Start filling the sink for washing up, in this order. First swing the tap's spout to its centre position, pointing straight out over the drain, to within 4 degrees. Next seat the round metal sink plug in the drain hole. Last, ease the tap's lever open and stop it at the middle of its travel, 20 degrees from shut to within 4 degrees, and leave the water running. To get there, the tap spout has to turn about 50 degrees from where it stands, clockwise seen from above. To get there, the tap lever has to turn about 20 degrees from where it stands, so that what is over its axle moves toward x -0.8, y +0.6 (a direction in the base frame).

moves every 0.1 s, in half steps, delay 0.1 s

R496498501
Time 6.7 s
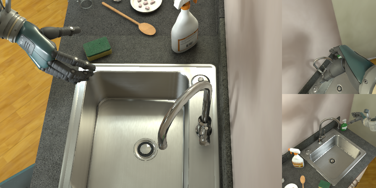C559 R455679387579554528532501405096t515488623i521606624m504606625r487607622l472604602e399657318

Rm500498500
Ri498500500m500481499r500489501l500498501
Ri496500500m500456485r500458494l502476507
Ri495500500m502446462r502437467l506446496
Rm502460457r503451448l507440468
Ri498500500m502484470l505463455
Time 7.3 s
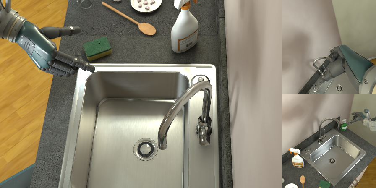C559 R455679387579554528533501405076t515488623i517605624m505552598r489549601l476561605e399657318

Rl501490466
Rm500499494l500500486
R496500501i500499500m500500496r500501495l500501494
R497506499t500506501i500494501m500500497
R500516494t500511501i500489501
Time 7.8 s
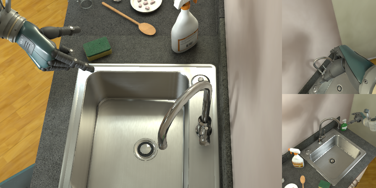C559 R455679387579554528533501405071t515488623i515604624m506544575r490540568l479538561e399657318

R507532483502500499500t500512501i500486501r500500499
R516552470t500513500i500486500
R526568456503500501500t500512500i500487500
R534576447503498503500t500513500i500487500e519554441
R539578444503494503500t500513500i500495500e512564431
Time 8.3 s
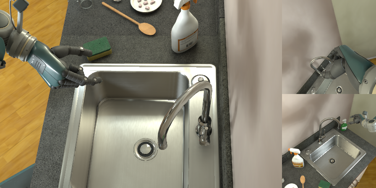C559 R459691380579554529533503406041t515508624i515582625m506544575r490540566l479539560e402663312

R542576441503492503500t500504500i500495500
R546574439504490505500t500502500
R550572440504490507500t500502500
R552576446504486507500t500499500e526650425
R551578450506484506500t500509499i500490499m500500498r500500499l500500499e530686434
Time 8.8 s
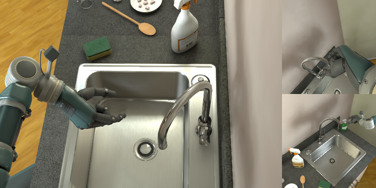C559 R472710365574556537540507408029t515516624i516576625m506544575r490540566l479539560e406684294

R548578460506484506500t500502500i500499500m500500499r500499500l501500500e534718456
R543576470506484505500t500509499i500493499r500500499l500500499
R538576475506484505500t500498500i500504500m500500501r500500501l500500501e508714504
R534576481506484505500e491682518
R526570481506486505500e476640518
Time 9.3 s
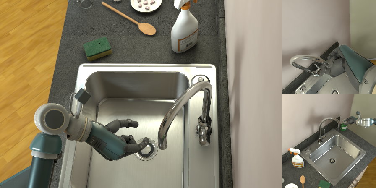C559 R484730356565558550552514416022t515521624i516572625m506544574r490540566l479539560e412733286

R517552488505490503500e475594512
R508532493503494501500l500500499e482552508
R502512499r500500499
hold
hold
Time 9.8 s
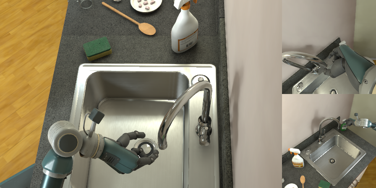C559 R487740353560558555557518420026t515519624i516574625m506544574r490540566l478539559e408754288

R498498501
Rt500501500
R501502504
R507508508t500506500i500496500m500500499r500500499l501500499
R515516514t500502500i500498500m500500501r500500501l501500500
R525524519t500502500i500498500m500500501r499500500
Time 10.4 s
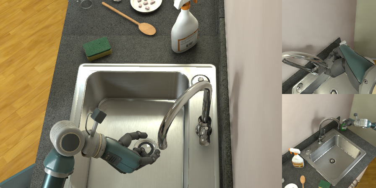C559 R489741354560558555557518420022t515522624i516573625m506544574r490540565l479539559e408753288

R530528522t500499500i499501500r500500501l500500501
R533528523t500502500i500499500m500500499
R525524519t500499500i500501500m500500499
R517516515t500504500i500497500m501500500
R507508508m500500501
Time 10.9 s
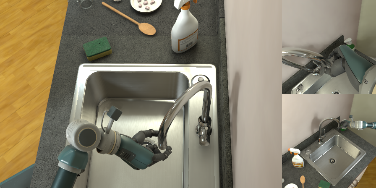C559 R497748359560558555557518420021t515522624i516573625m506544574r490540566l479539560e411747288

hold
R492500507t500503500i500497500
R486498515t500503500i500497500
R474498531i500497500
R462498546i500497500
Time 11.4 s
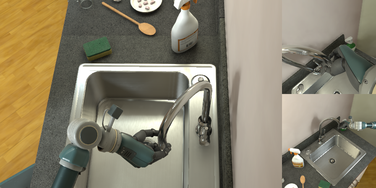C559 R496749361560558555557518420013t515528624i515569625m506543575r490540566l479539560e412746288

R455498558500498500500t500501500i500497500m500500499r500500499
R456498566t500505499i500493499m500500497r500500498l500501498
R462498571t500509497i501489497r500500497l501500497
R467498575500498500500m500500497r500500497l501500497
R474498575t500506499i501492498m500500497r500500497l501500497e547524563
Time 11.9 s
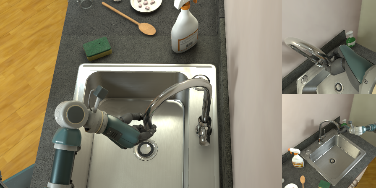C559 R487749375560558556557518420005t515534623i516564625m506543572r490540564l479539557e420750297

R476498577500498500500t500502500i500495499m500500497r500500497e545504557
R481496573500498500500m500500497r500500497l500500498e544492553
R487498571t500501500i500495499m500500497r500500497l500500498e541492556
R493498559500498500500t501503500i501494499m500500497l500501498e532488542
R495498544m500500497r500501497l500501498e522488529
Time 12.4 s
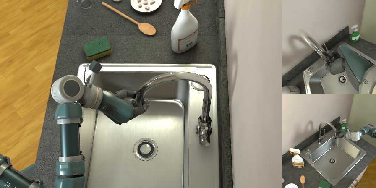C559 R483749394559558556558518421001t515537622i515562624m506543567r491540559l479539554e433753313

R496498522t500501500i501496499m500500497l500501498
Rt499491502i499504501m500500509r499502506l500499507
Ri499505501r499500509
hold
Ri499502501
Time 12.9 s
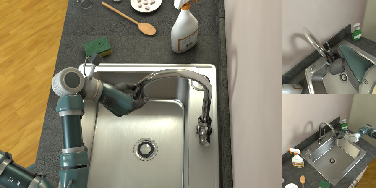C559 R483749398558558557559518421008t515531624i515565625m507543573r490541565l479539559e436752318

R498500501i500499500
R497498505t500499500
R499498509e503494501
R499498511t500495500i500504500m499500501e504490501
R498498507t500493500i500506500
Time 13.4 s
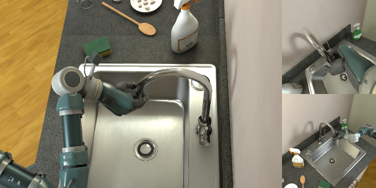C559 R483749399558558557559518421010t515529624i515565625m507543574r490541566l479539560e436751318

Rt500494500m499501501
hold
hold
Rm500500501
R495502497t500496500i499504500
R487506492t500494500i499506500m501500501e493484477
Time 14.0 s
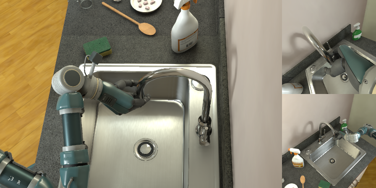C559 R483749399558558557559518421020t515522624i516571626m506544574r490541566l479539560e437750319

R472518484e488472462
R452536475501502502500e481472454
R448560487499502504500i500501500e485492471
R460580519500504506500e501510510
R485584557498508507500t500506500i500494500m500500499e527512552
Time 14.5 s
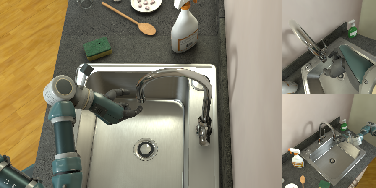C559 R475758396558559556558519420029t515517624i515577626m507544575r490541566l479539560e434747312

R509574583499510509500t500505500e541502584
R527560592497512509500t500505500i500494500e546488599
R541552590497514509500e543476602
R552546586494514506500t501507499i501493499m500500498r500500498l500500498e538466606
R565538580490514503500t500499500i500499500m500500501r500499500l501500500e531456605
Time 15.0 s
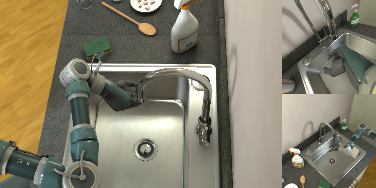C559 R481775416559564549548521415020t515523624i515570626m507544574r490541566l479539560e443746332

R576534575488512502500t500500501i500501500e524452602
R588530565487508500500t500498500r500500501l500500501e514458592
R593532555489504497500e505480582
R598532545489502497500e497506578
R599536540491500497500e492516576
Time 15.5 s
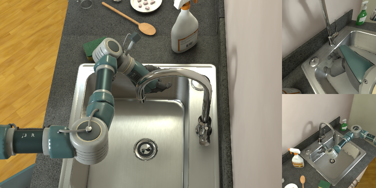C559 R503785432563568538541513410019t515523624i515570625m507544575r490540566l478539560e449737357

R601538535491498497500
R595540529490496495500
R587544523490496495500e477516581
R570540516494496495500e477516574
R545530511497496497500
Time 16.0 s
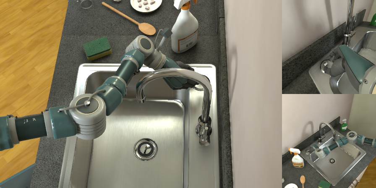C559 R527795439564569533542504409019t515523624i515570625m507544575r490540566l478539560e446741376

R520522504
hold
hold
hold
hold
hold
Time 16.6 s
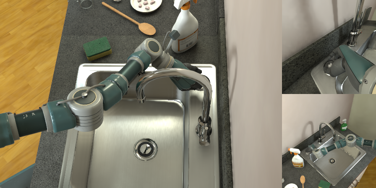C559 R532799440564569533543503410019t515523624i515570625m507544575r490540566l478539560e443743383

hold
R494498500
R492498501
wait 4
R496502499
R495506497
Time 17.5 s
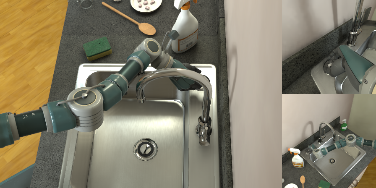C559 R531799440564569533543503410019t515523624i515570625m507544575r490540566l478539560e443743383

R493508498
R492508496
R493510498
R495510497
R496510499
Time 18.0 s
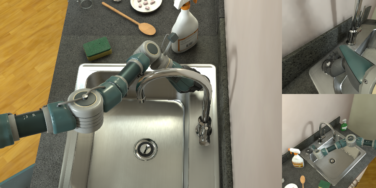C559 R531801440564569533543503410019t515523624i515570625m507544575r490540566l478539560e443744383

R496510499
R496510499
R496510501
R496512501
R496498501
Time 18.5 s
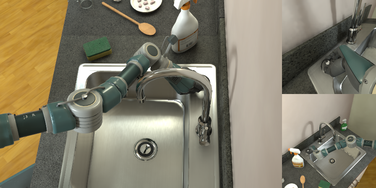C559 R531803439565569533543502410018t515523624i516569625m507544575r490540566l478539560e442745383

hold
Ri498501500
hold
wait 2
R496498499t500502500i500498500
R496496499t499504500i500496500
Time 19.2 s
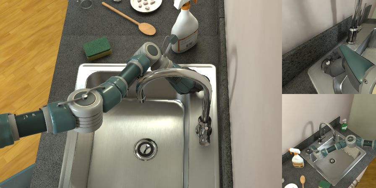C559 R531803440564569533543502410019t515523624i515570625m507544575r490540566l478539560e442745383

Ri500495500
R496496501t500503500i500495500
R496496501t500503500i500495500
Rt500503500i500495500
Rt500503500i501495500
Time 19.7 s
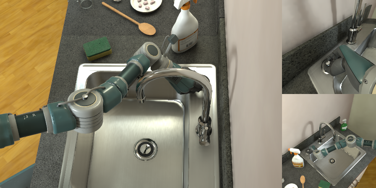C559 R531803440564569533543503410011t515528624i515564625m507544575r490540566l478539560e443745383

Rt500503500i501495500
Ri501496499m500500499
Rt501508498i501491497m500500497r500500497l501500498
R496494499t502514496i502487495
R496488499t502515495i502487495m500500497r500500497l501500497
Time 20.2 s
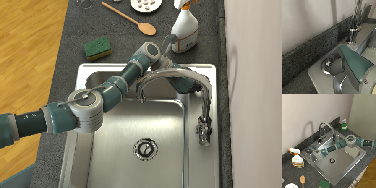C559 R531803440564569533543503410008t515529624i516559625m507544574r490540566l479539559e443745383

R497478499t501516495i502485495m500500497r500500497
R497472499m500500497r500500497l501500497
R496468501m500500497r500500497
R496472501t502515496m500500497r500500497l500500498
R496482501m500500497r500501497l500500498
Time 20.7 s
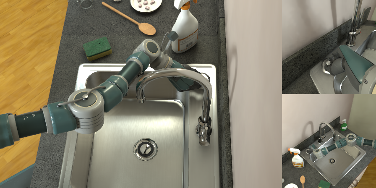C559 R531798440564569533543503410006t514531624i516558625m507544569r490540561l479539555e444742381

hold
Rm500500497r500501498l500501498
hold
hold
R496486499m500501498r500501499l500501499
R491474497500502500500
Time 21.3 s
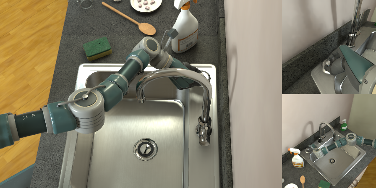C559 R531796440564569533543503410006t515531624i516558625m507544564r490541557l478540552e444741381

R470464486499510496500
R445470473500518494500t503516495r499501499l500501499
R420494460499524492500t503517495i503485494
R409522451501530489500r500501499e505500477
R406546448499532490500e501496497
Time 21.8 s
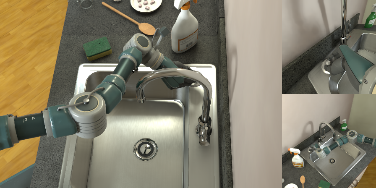C559 R522790435570567526534502406006t515531624i516558625m507545563r490542556l478542551e446738375

R410556449499532490500e498494513
R419564448499530492500e495514512
R425574448499528496500e493536504
R433582448500526500500e492538509
R441584447501524502500e491538505
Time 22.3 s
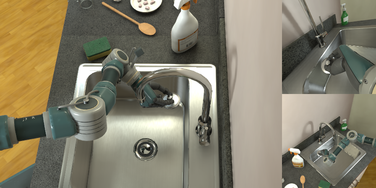C559 R501804422579561507509500400006t515531624i517558625m507545563r490543555l478542550e446740374

R445584446501520504500
R444584442500518506500
R445582440502518508500
R446578442503516510500
R450574449504514511500
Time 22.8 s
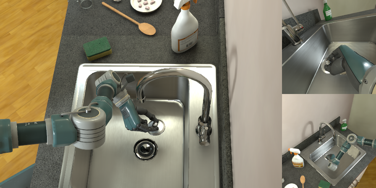C559 R488826407577564494492501400006t515531624i517558625m507545563r490543555l478542550e444750372

R459568456503512510500
R473554473504508505500
R485536486
R493516498
R496504499501500502500
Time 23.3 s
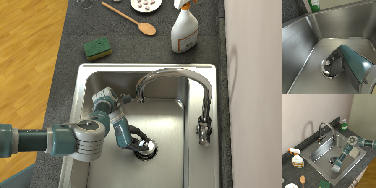C559 R479842398572569490483503401006t515531624i517558625m507545563r490543555l478542550e442759368

hold
hold
hold
hold
Rt504517494
R500498500
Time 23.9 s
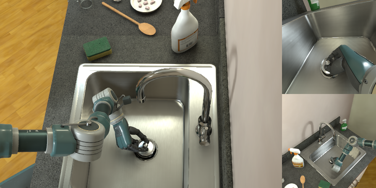C559 R479842398571569490483503401006t515531624i517558625m507545563r490543555l478542550e442759368

hold
hold
hold
R496500501
R496504501t501516495
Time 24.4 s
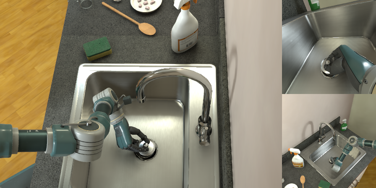C559 R479842398571569490483503401006t517531624i517558625m507545563r490543555l478542550e442759367

R496506501
R497508499
R497510499
R496512499
R496510501
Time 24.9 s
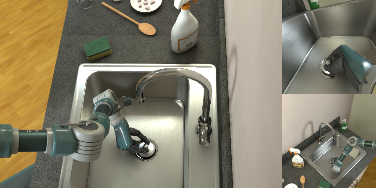C559 R479845398571569490483503402006t516531624i517558625m507545563r490543555l478542550e441760368

R496510501
R498510501
R497512499
R498512501
R498516501
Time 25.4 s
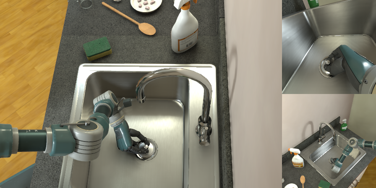C559 R479847398572569490483503402006t517531624i517558625m507545563r490543555l478542550e440762369

R498520501
R498524501t499516495i501484494
R498528501
R498500501501500502500
hold
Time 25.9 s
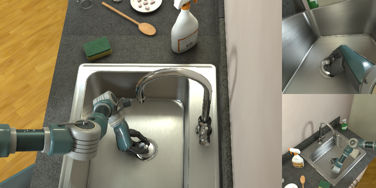C559 R479847397573568489483502402006t517531624i517557625m507545563r490543555l478542550e439763370

hold
hold
R498504501
hold
R498498501500500500500
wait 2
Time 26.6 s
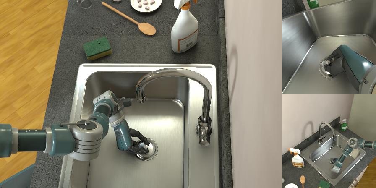C559 R479846397572569489483502402006t516531624i516558625m507545562r490543555l478542550e440762369

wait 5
Rt501512497i502488496
Rt501504499i501496499
Rt500499500i500501500
Rt500499500i500501500
Rt500498500i500501500
Rt500498500i500502500
Rt500495500i499507500m500500502r500499502l500499501
Rt500497500i499509500l501497503
Rt500499500i499509500m500499507r500499505l500499504
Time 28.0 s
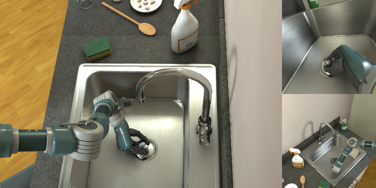C559 R479846397572569489483502402012t516527624i516562625m507545563r490542556l478542551e440762369

Ri499507500m500497506r500499504l501499503
R497498499i499506500m499499506r500499507l501499505
R500490500501500502500t499500500m499500505r500499505l501499504
R505478496501498502500r500500504l500500504
R515452489504494499500i500498500r500500502
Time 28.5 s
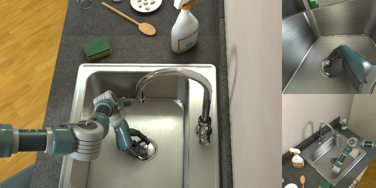C559 R479846397572569489483502402017t515525624i515571625m506543572r490540564l479539557e440762369

R526430477505490494500i500496500m500500501
R537416459510482491500
R543416444515474489500i500497500
R547416437518468490500
R550414440518466490500
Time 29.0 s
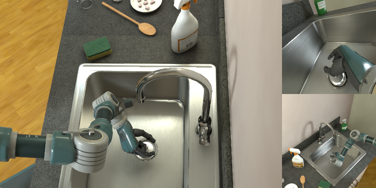C559 R487830390575566503495510401016t515525624i515569625m506543574r490540566l478539559e446748353

R550412446517464493500
R553408454516466497500
R553404462513468500500
R556402470509470503500
R555400476508474504500
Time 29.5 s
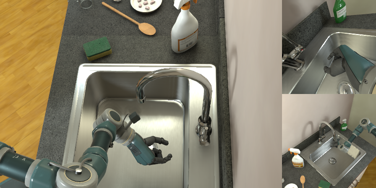C559 R500807378573560534524523406016t515525624i515568625m506543574r490540566l478539559e442730322

R555398483506478505500
R556398484504482505500e472466457
R555398487499484504500e478466469
R551404488499488504500e486472483
R543414491497490505500e491478490
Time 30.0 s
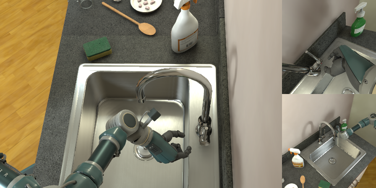C559 R514782374563561549541528413016t515525624i515568625m506543574r490540566l478539559e434720307

R533436492
R520458496498496501500
R508482499
R500492500
R496498501
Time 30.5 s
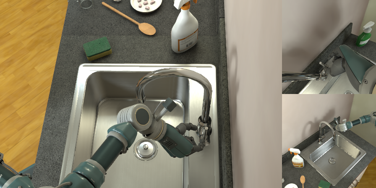C559 R522768372558563551544528415016t515525624i515568625m506543574r490540566l478539559e432717306

hold
hold
R504506507i500501500
R513514515t501507499i501494499m500500499r500500499l501500499
R522524524t500501500i500499500m500500501r499500500l501500500
R528530529t500503500i500497500m500501500
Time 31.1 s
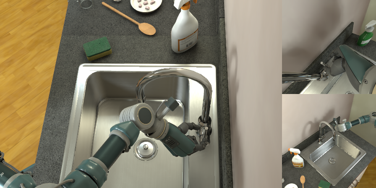C559 R524770374558563551544528415011t515528624i516566625m506543573r490540566l479539559e434717307

R525528526t501510498i501490498m500501498r500500498l500500499
R518520517t500503500i500497500m500500501r501500500l500500501
R507508510t500501501i500499501m500500501r500500501l500500501
Rt499499501i499500501r500500501l500500501
Rt500502501i500497501
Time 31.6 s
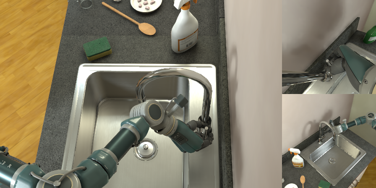C559 R529775378558563551544528415006t515532624i516562625m506543574r490540566l479539560e438718315

Rt500504500i500496500
Rt500505500i501495500
Rt500505500i501494500
Rt500504500
Rt500499500i501494500
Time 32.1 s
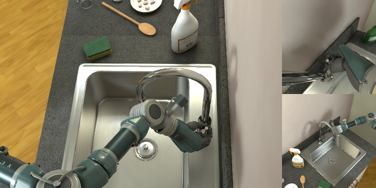C559 R529775378558563551544528415000t515537625i516556626m506544574r490540566l479539560e438718315

R492500501499500496500t500508497i501492497r500500499l500500499
R487500500499500492500t501515495i502486494m500500497r500500497l501500497
R480500502498500488500t502518493i503484492
R475502500500500485500t502519493i503483492m500500497r500500497l501501497
R472502498499500484500t502520491i502481490m500500497r500500497
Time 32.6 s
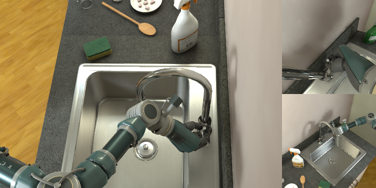C559 R528775379562560551546525415000t516541623i520551625m506544571r490540563l479539557e438718314

R474504498499500484500t502521490i501480489m500500497r500500497l500500498
R474506498498500482500t504524488i503478488m500500497r500500497l500500498
R476506497499500484500m500500497r500500497l500500498
R478506496500500485500t506524489m500500497l500501498
R482506495501502489500i504479489m500500497r500501498l500501498
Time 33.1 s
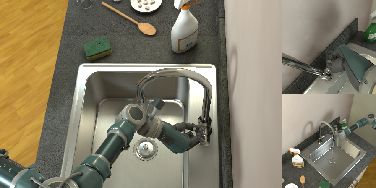C559 R523776380570551551550517415000t513542623i517550624m506544567r490540559l479540554e437721312

R486504496500502494500
Rm500501498r500501498l500501498
hold
hold
Rt507524488m500500499r499502499
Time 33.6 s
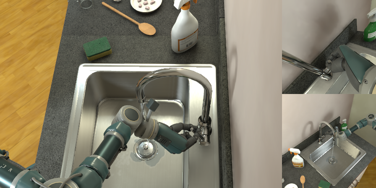C559 R522776380572548550550515415000t513542623i517550624m506545563r490541556l478542551e437722311

hold
hold
hold
hold
hold
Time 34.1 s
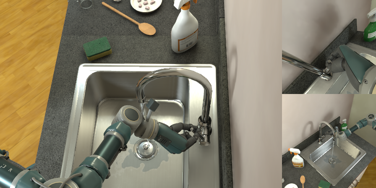C559 R522776380572548550550515415000t514542623i517550624m506545563r490543556l478542551e437722311

Rt508524488i504479489
hold
hold
hold
hold
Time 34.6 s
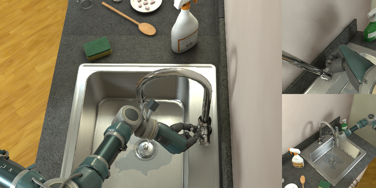C559 R522776380572548550550515415000t514542623i517550624m506545563r490543556l478542551e437722311

hold
hold
hold
hold
Rt509525488
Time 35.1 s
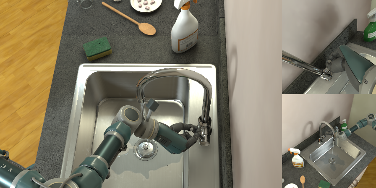C559 R522776380572548550550515415000t514542623i517550624m506545563r490543556l478542551e437722311

hold
hold
hold
hold
hold
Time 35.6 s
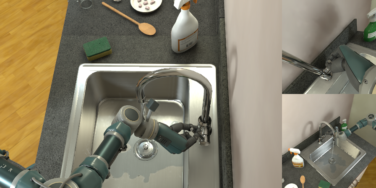C559 R522776380572548550550515415000t515541623i517550624m506545563r490543556l478542551e437722311

hold
hold
hold
hold
Rt510525488i504480490
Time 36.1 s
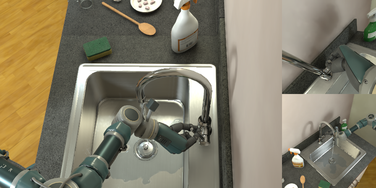C559 R522776380572548550550515415000t515541623i517550624m506545563r490543556l478542551e437722311

hold
hold
hold
hold
hold
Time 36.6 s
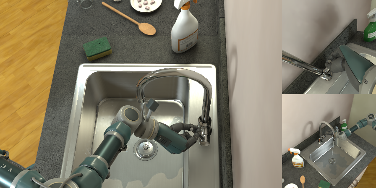C559 R522776380572548550550515415000t515541623i517551624m506545563r490543556l478542551e437722311

hold
hold
hold
hold
hold
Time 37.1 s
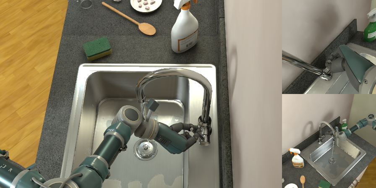C559 R522776380572548550550515415000t515541623i517551624m506545563r490543556l478542551e437722311

hold
hold
hold
hold
hold
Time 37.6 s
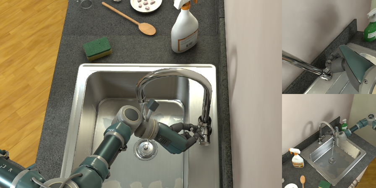C559 R522776380572548550550515415000t515541623i517551624m506545563r490543556l478542551e437722311

hold
Rt510525488
hold
hold
hold
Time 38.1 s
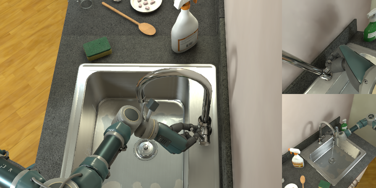C559 R522776380572548550550515415000t515541623i517551624m506545563r490543556l478542551e437722311

hold
hold
hold
hold
hold
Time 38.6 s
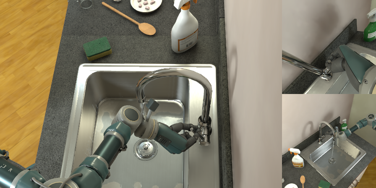C559 R522776380572548550550515414000t515541623i517551624m506545563r490543556l478542551e437722311

hold
hold
hold
hold
hold
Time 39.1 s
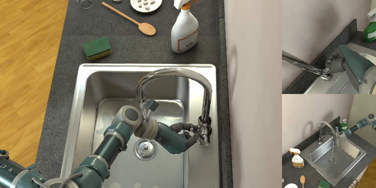C559 R522776380572548550550515414000t515541623i517551624m506545563r490543556l478542551e437722311

hold
hold
R496498501500500500500t510525488
hold
Rt508524489i505477488
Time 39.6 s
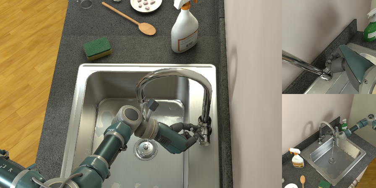C559 R522776380572548550550514414000t516542623i517551624m506545563r490543556l478542551e437722312

hold
R496498501500500500500
hold
Rt508524488
Ri505478488
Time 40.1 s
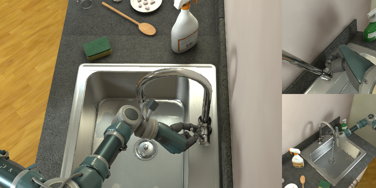C559 R522776380572548550550514414000t515541623i517550624m506545563r490543556l478542551e437722312

Rt506520490i504482490
Rt503507496i502493497
Rt500497500i500503501
Rt500496500i500504501
Rt500495500i499506501m500500501r500500501l500500501
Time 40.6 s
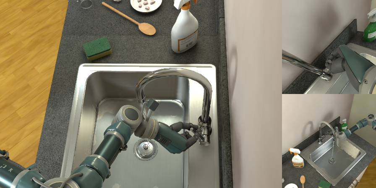C559 R522776380572548550550514414000t515539622i517552625m506545563r490543556l478542551e437722312

Rt500494500i499508500m500500502r500499502
Rt500492501i498510501m500499505r500498504l501498504
Ri498509501m500500504r500499504l500499503
Rt500496501m500501504l501499504
R491502497501500502500m500501504r500498504l500500503
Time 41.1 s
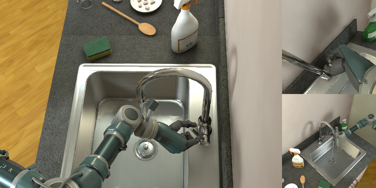C559 R522776380572548550550515415010t515530623i515565626m506544567r490541560l478540554e437722312

R482506491499500504500t500499501i500501500m500500502l500500503
R479508486500500506500m500500502r500499503l500500502
R482508483500500506500m500500502r500500502
R488508483502500506500t500501500l501500501
R493506483m500500502r500501502
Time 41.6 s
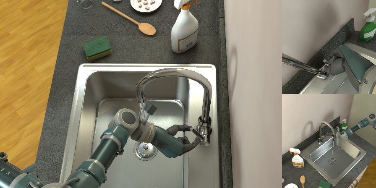C559 R519778377570551550549517415012t515529624i515566626m507545571r490539564l478540558e435723309

R496502489501500502500l500499501
R501498496m500499501l500499501
R504494499m500499501
R506492500
R506492500m500500501
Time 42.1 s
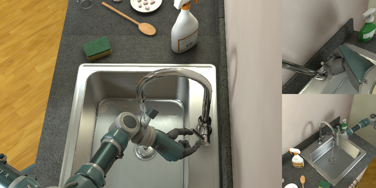C559 R519779375569552551549518415011t515530624i515566626m507544573r490540566l478539559e434723307

R504494501
hold
hold
R500498500t503502500
Rt504502500
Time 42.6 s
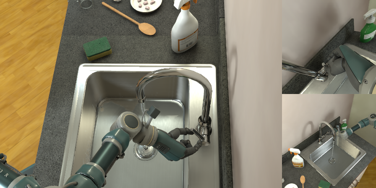C559 R520778375569552551549518415012t513529624i515566626m507544574r490540566l478539559e434723307

R500498500
Rt504503500
Rt504503500
Rt504503500
hold
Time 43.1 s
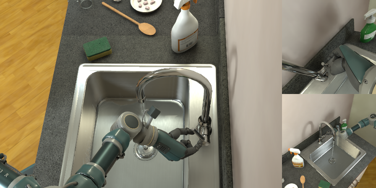C559 R520778375569552551549518415011t514529625i515566626m507544574r490540566l478539559e434723307

hold
hold
hold
hold
Rt504503499
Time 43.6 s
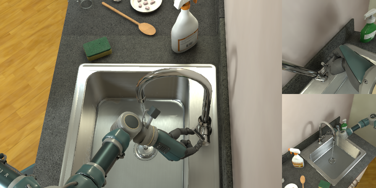C559 R520778375569552551549518415011t515529625i515566626m507544574r490540566l478539559e434723307

hold
hold
Rt503503500
hold
Rt502503500
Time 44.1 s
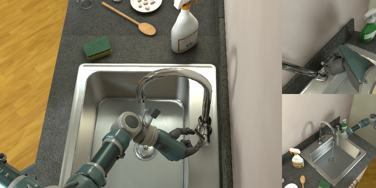C559 R520778375569552551549518415011t516530624i515566626m507544574r490540566l478539559e434723307

hold
hold
hold
hold
hold
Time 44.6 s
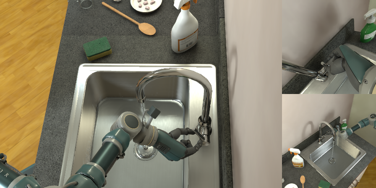C559 R520778375569552551549518415010t516530625i515566626m507544574r490540566l478539559e434723307

Rt502503499
hold
hold
Rt501502499
hold
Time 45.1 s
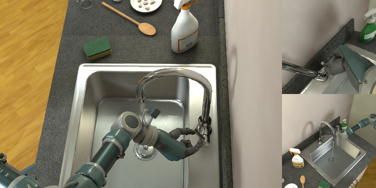C559 R520778375569552551549518415010t515530624i515566626m507544574r490540566l478539559e434723307

hold
hold
hold
hold
hold
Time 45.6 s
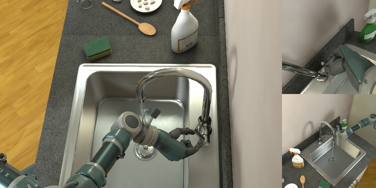C559 R520778375569551551549518415011t515530624i515566626m507544574r490540566l478539559e434723307

Rt502503500
hold
hold
hold
hold
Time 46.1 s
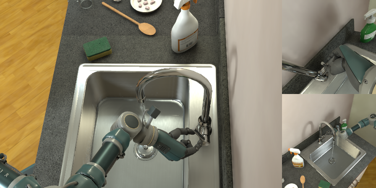C559 R520778375569551551549518415011t515530624i515566626m507544574r490540566l478539559e434723307

hold
hold
hold
hold
Rt501503500
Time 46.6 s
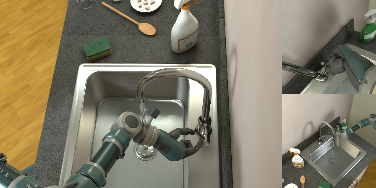C559 R520778375569551551549518415011t515530624i515566626m507544574r490540566l478539559e434723307

hold
hold
R498498501
hold
hold
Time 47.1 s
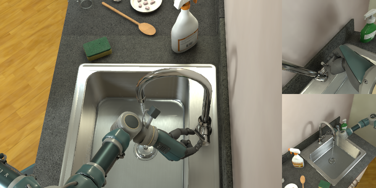C559 R520778375569551551549518415010t515530625i515566626m507544574r490540566l478539559e434723307

hold
Rt502503499
hold
hold
hold
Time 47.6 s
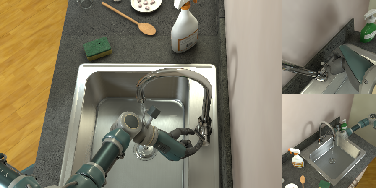C559 R520778375569551551549518415010t515530625i515566626m507544574r490540566l478539559e434723307

hold
hold
hold
hold
Rt502502499
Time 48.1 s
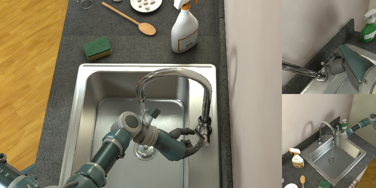C559 R520778375569551551549518415010t515530624i515566626m507544574r490540566l478539559e434723307

hold
hold
R498498501
R500496500
R502496499
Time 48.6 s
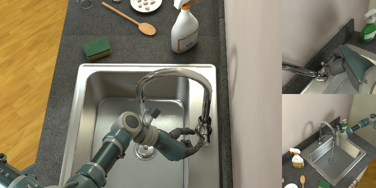C559 R520778375569552550549518415011t515530624i515566626m507544574r490540566l478539559e434723307

R503496501t502503500
R503496501
Rt502502500i499503500
R495494497t502495500i499508500
R489490493t503487500i500513500
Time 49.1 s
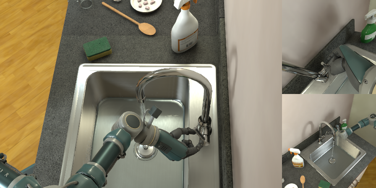C559 R521778375569552550549518415012t515529624i515568626m507544574r490540566l478539559e434722308

R476480484t502482499i500514500
R461472477t500487500i500508500
R447462466t498495500
R439456460
R441456460i500499500
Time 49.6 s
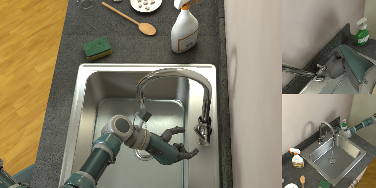C559 R513772369569551550549518414036t516512624i515582626m507544574r490540566l478539559e429723300

R449460466
R463470476t500501500
R474480485
R486490494
Ri500499499
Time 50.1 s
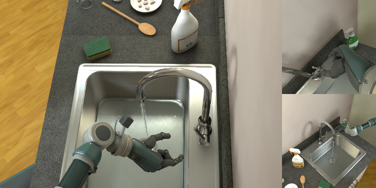C559 R503764362569552550549518415035t515513624i515581626m507544574r490540566l478539559e418724290

hold
hold
hold
hold
hold
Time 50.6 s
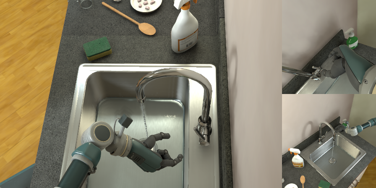C559 R503764362569552550549518415034t515513624i515580625m507544574r490540566l478539559e418725290

hold
hold
hold
hold
hold
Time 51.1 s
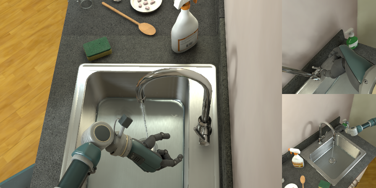C559 R503764362569552550549518415034t515513624i515580625m507544574r490540566l478539559e418725290

hold
hold
hold
hold
hold
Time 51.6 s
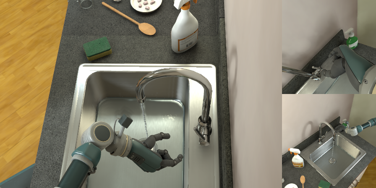C559 R503764362569552550549518415034t515513624i515580625m507544574r490540566l478539559e418725290

hold
hold
hold
hold
hold
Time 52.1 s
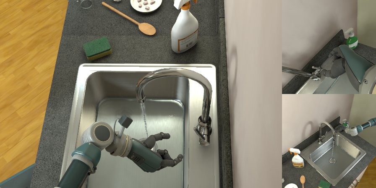C559 R503764362569552550549518415034t515513624i515580625m507544574r490540566l478539559e418725290

hold
hold
hold
hold
hold
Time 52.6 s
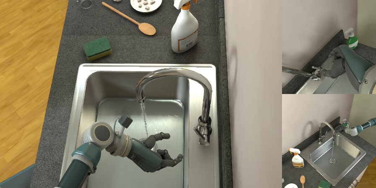C559 R503764362569552550549518415034t515513624i515580625m507544574r490540566l478539559e418725290

hold
hold
hold
hold
hold
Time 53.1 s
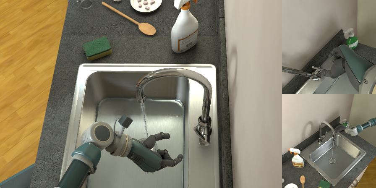C559 R503764362569552550549518415034t515513624i515580625m507544574r490540566l478539559e418725290

hold
hold
hold
hold
hold
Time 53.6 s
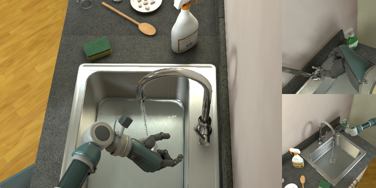C559 R503764362569552550549518415034t515513624i515580625m507544574r490540566l478539559e418725290

done
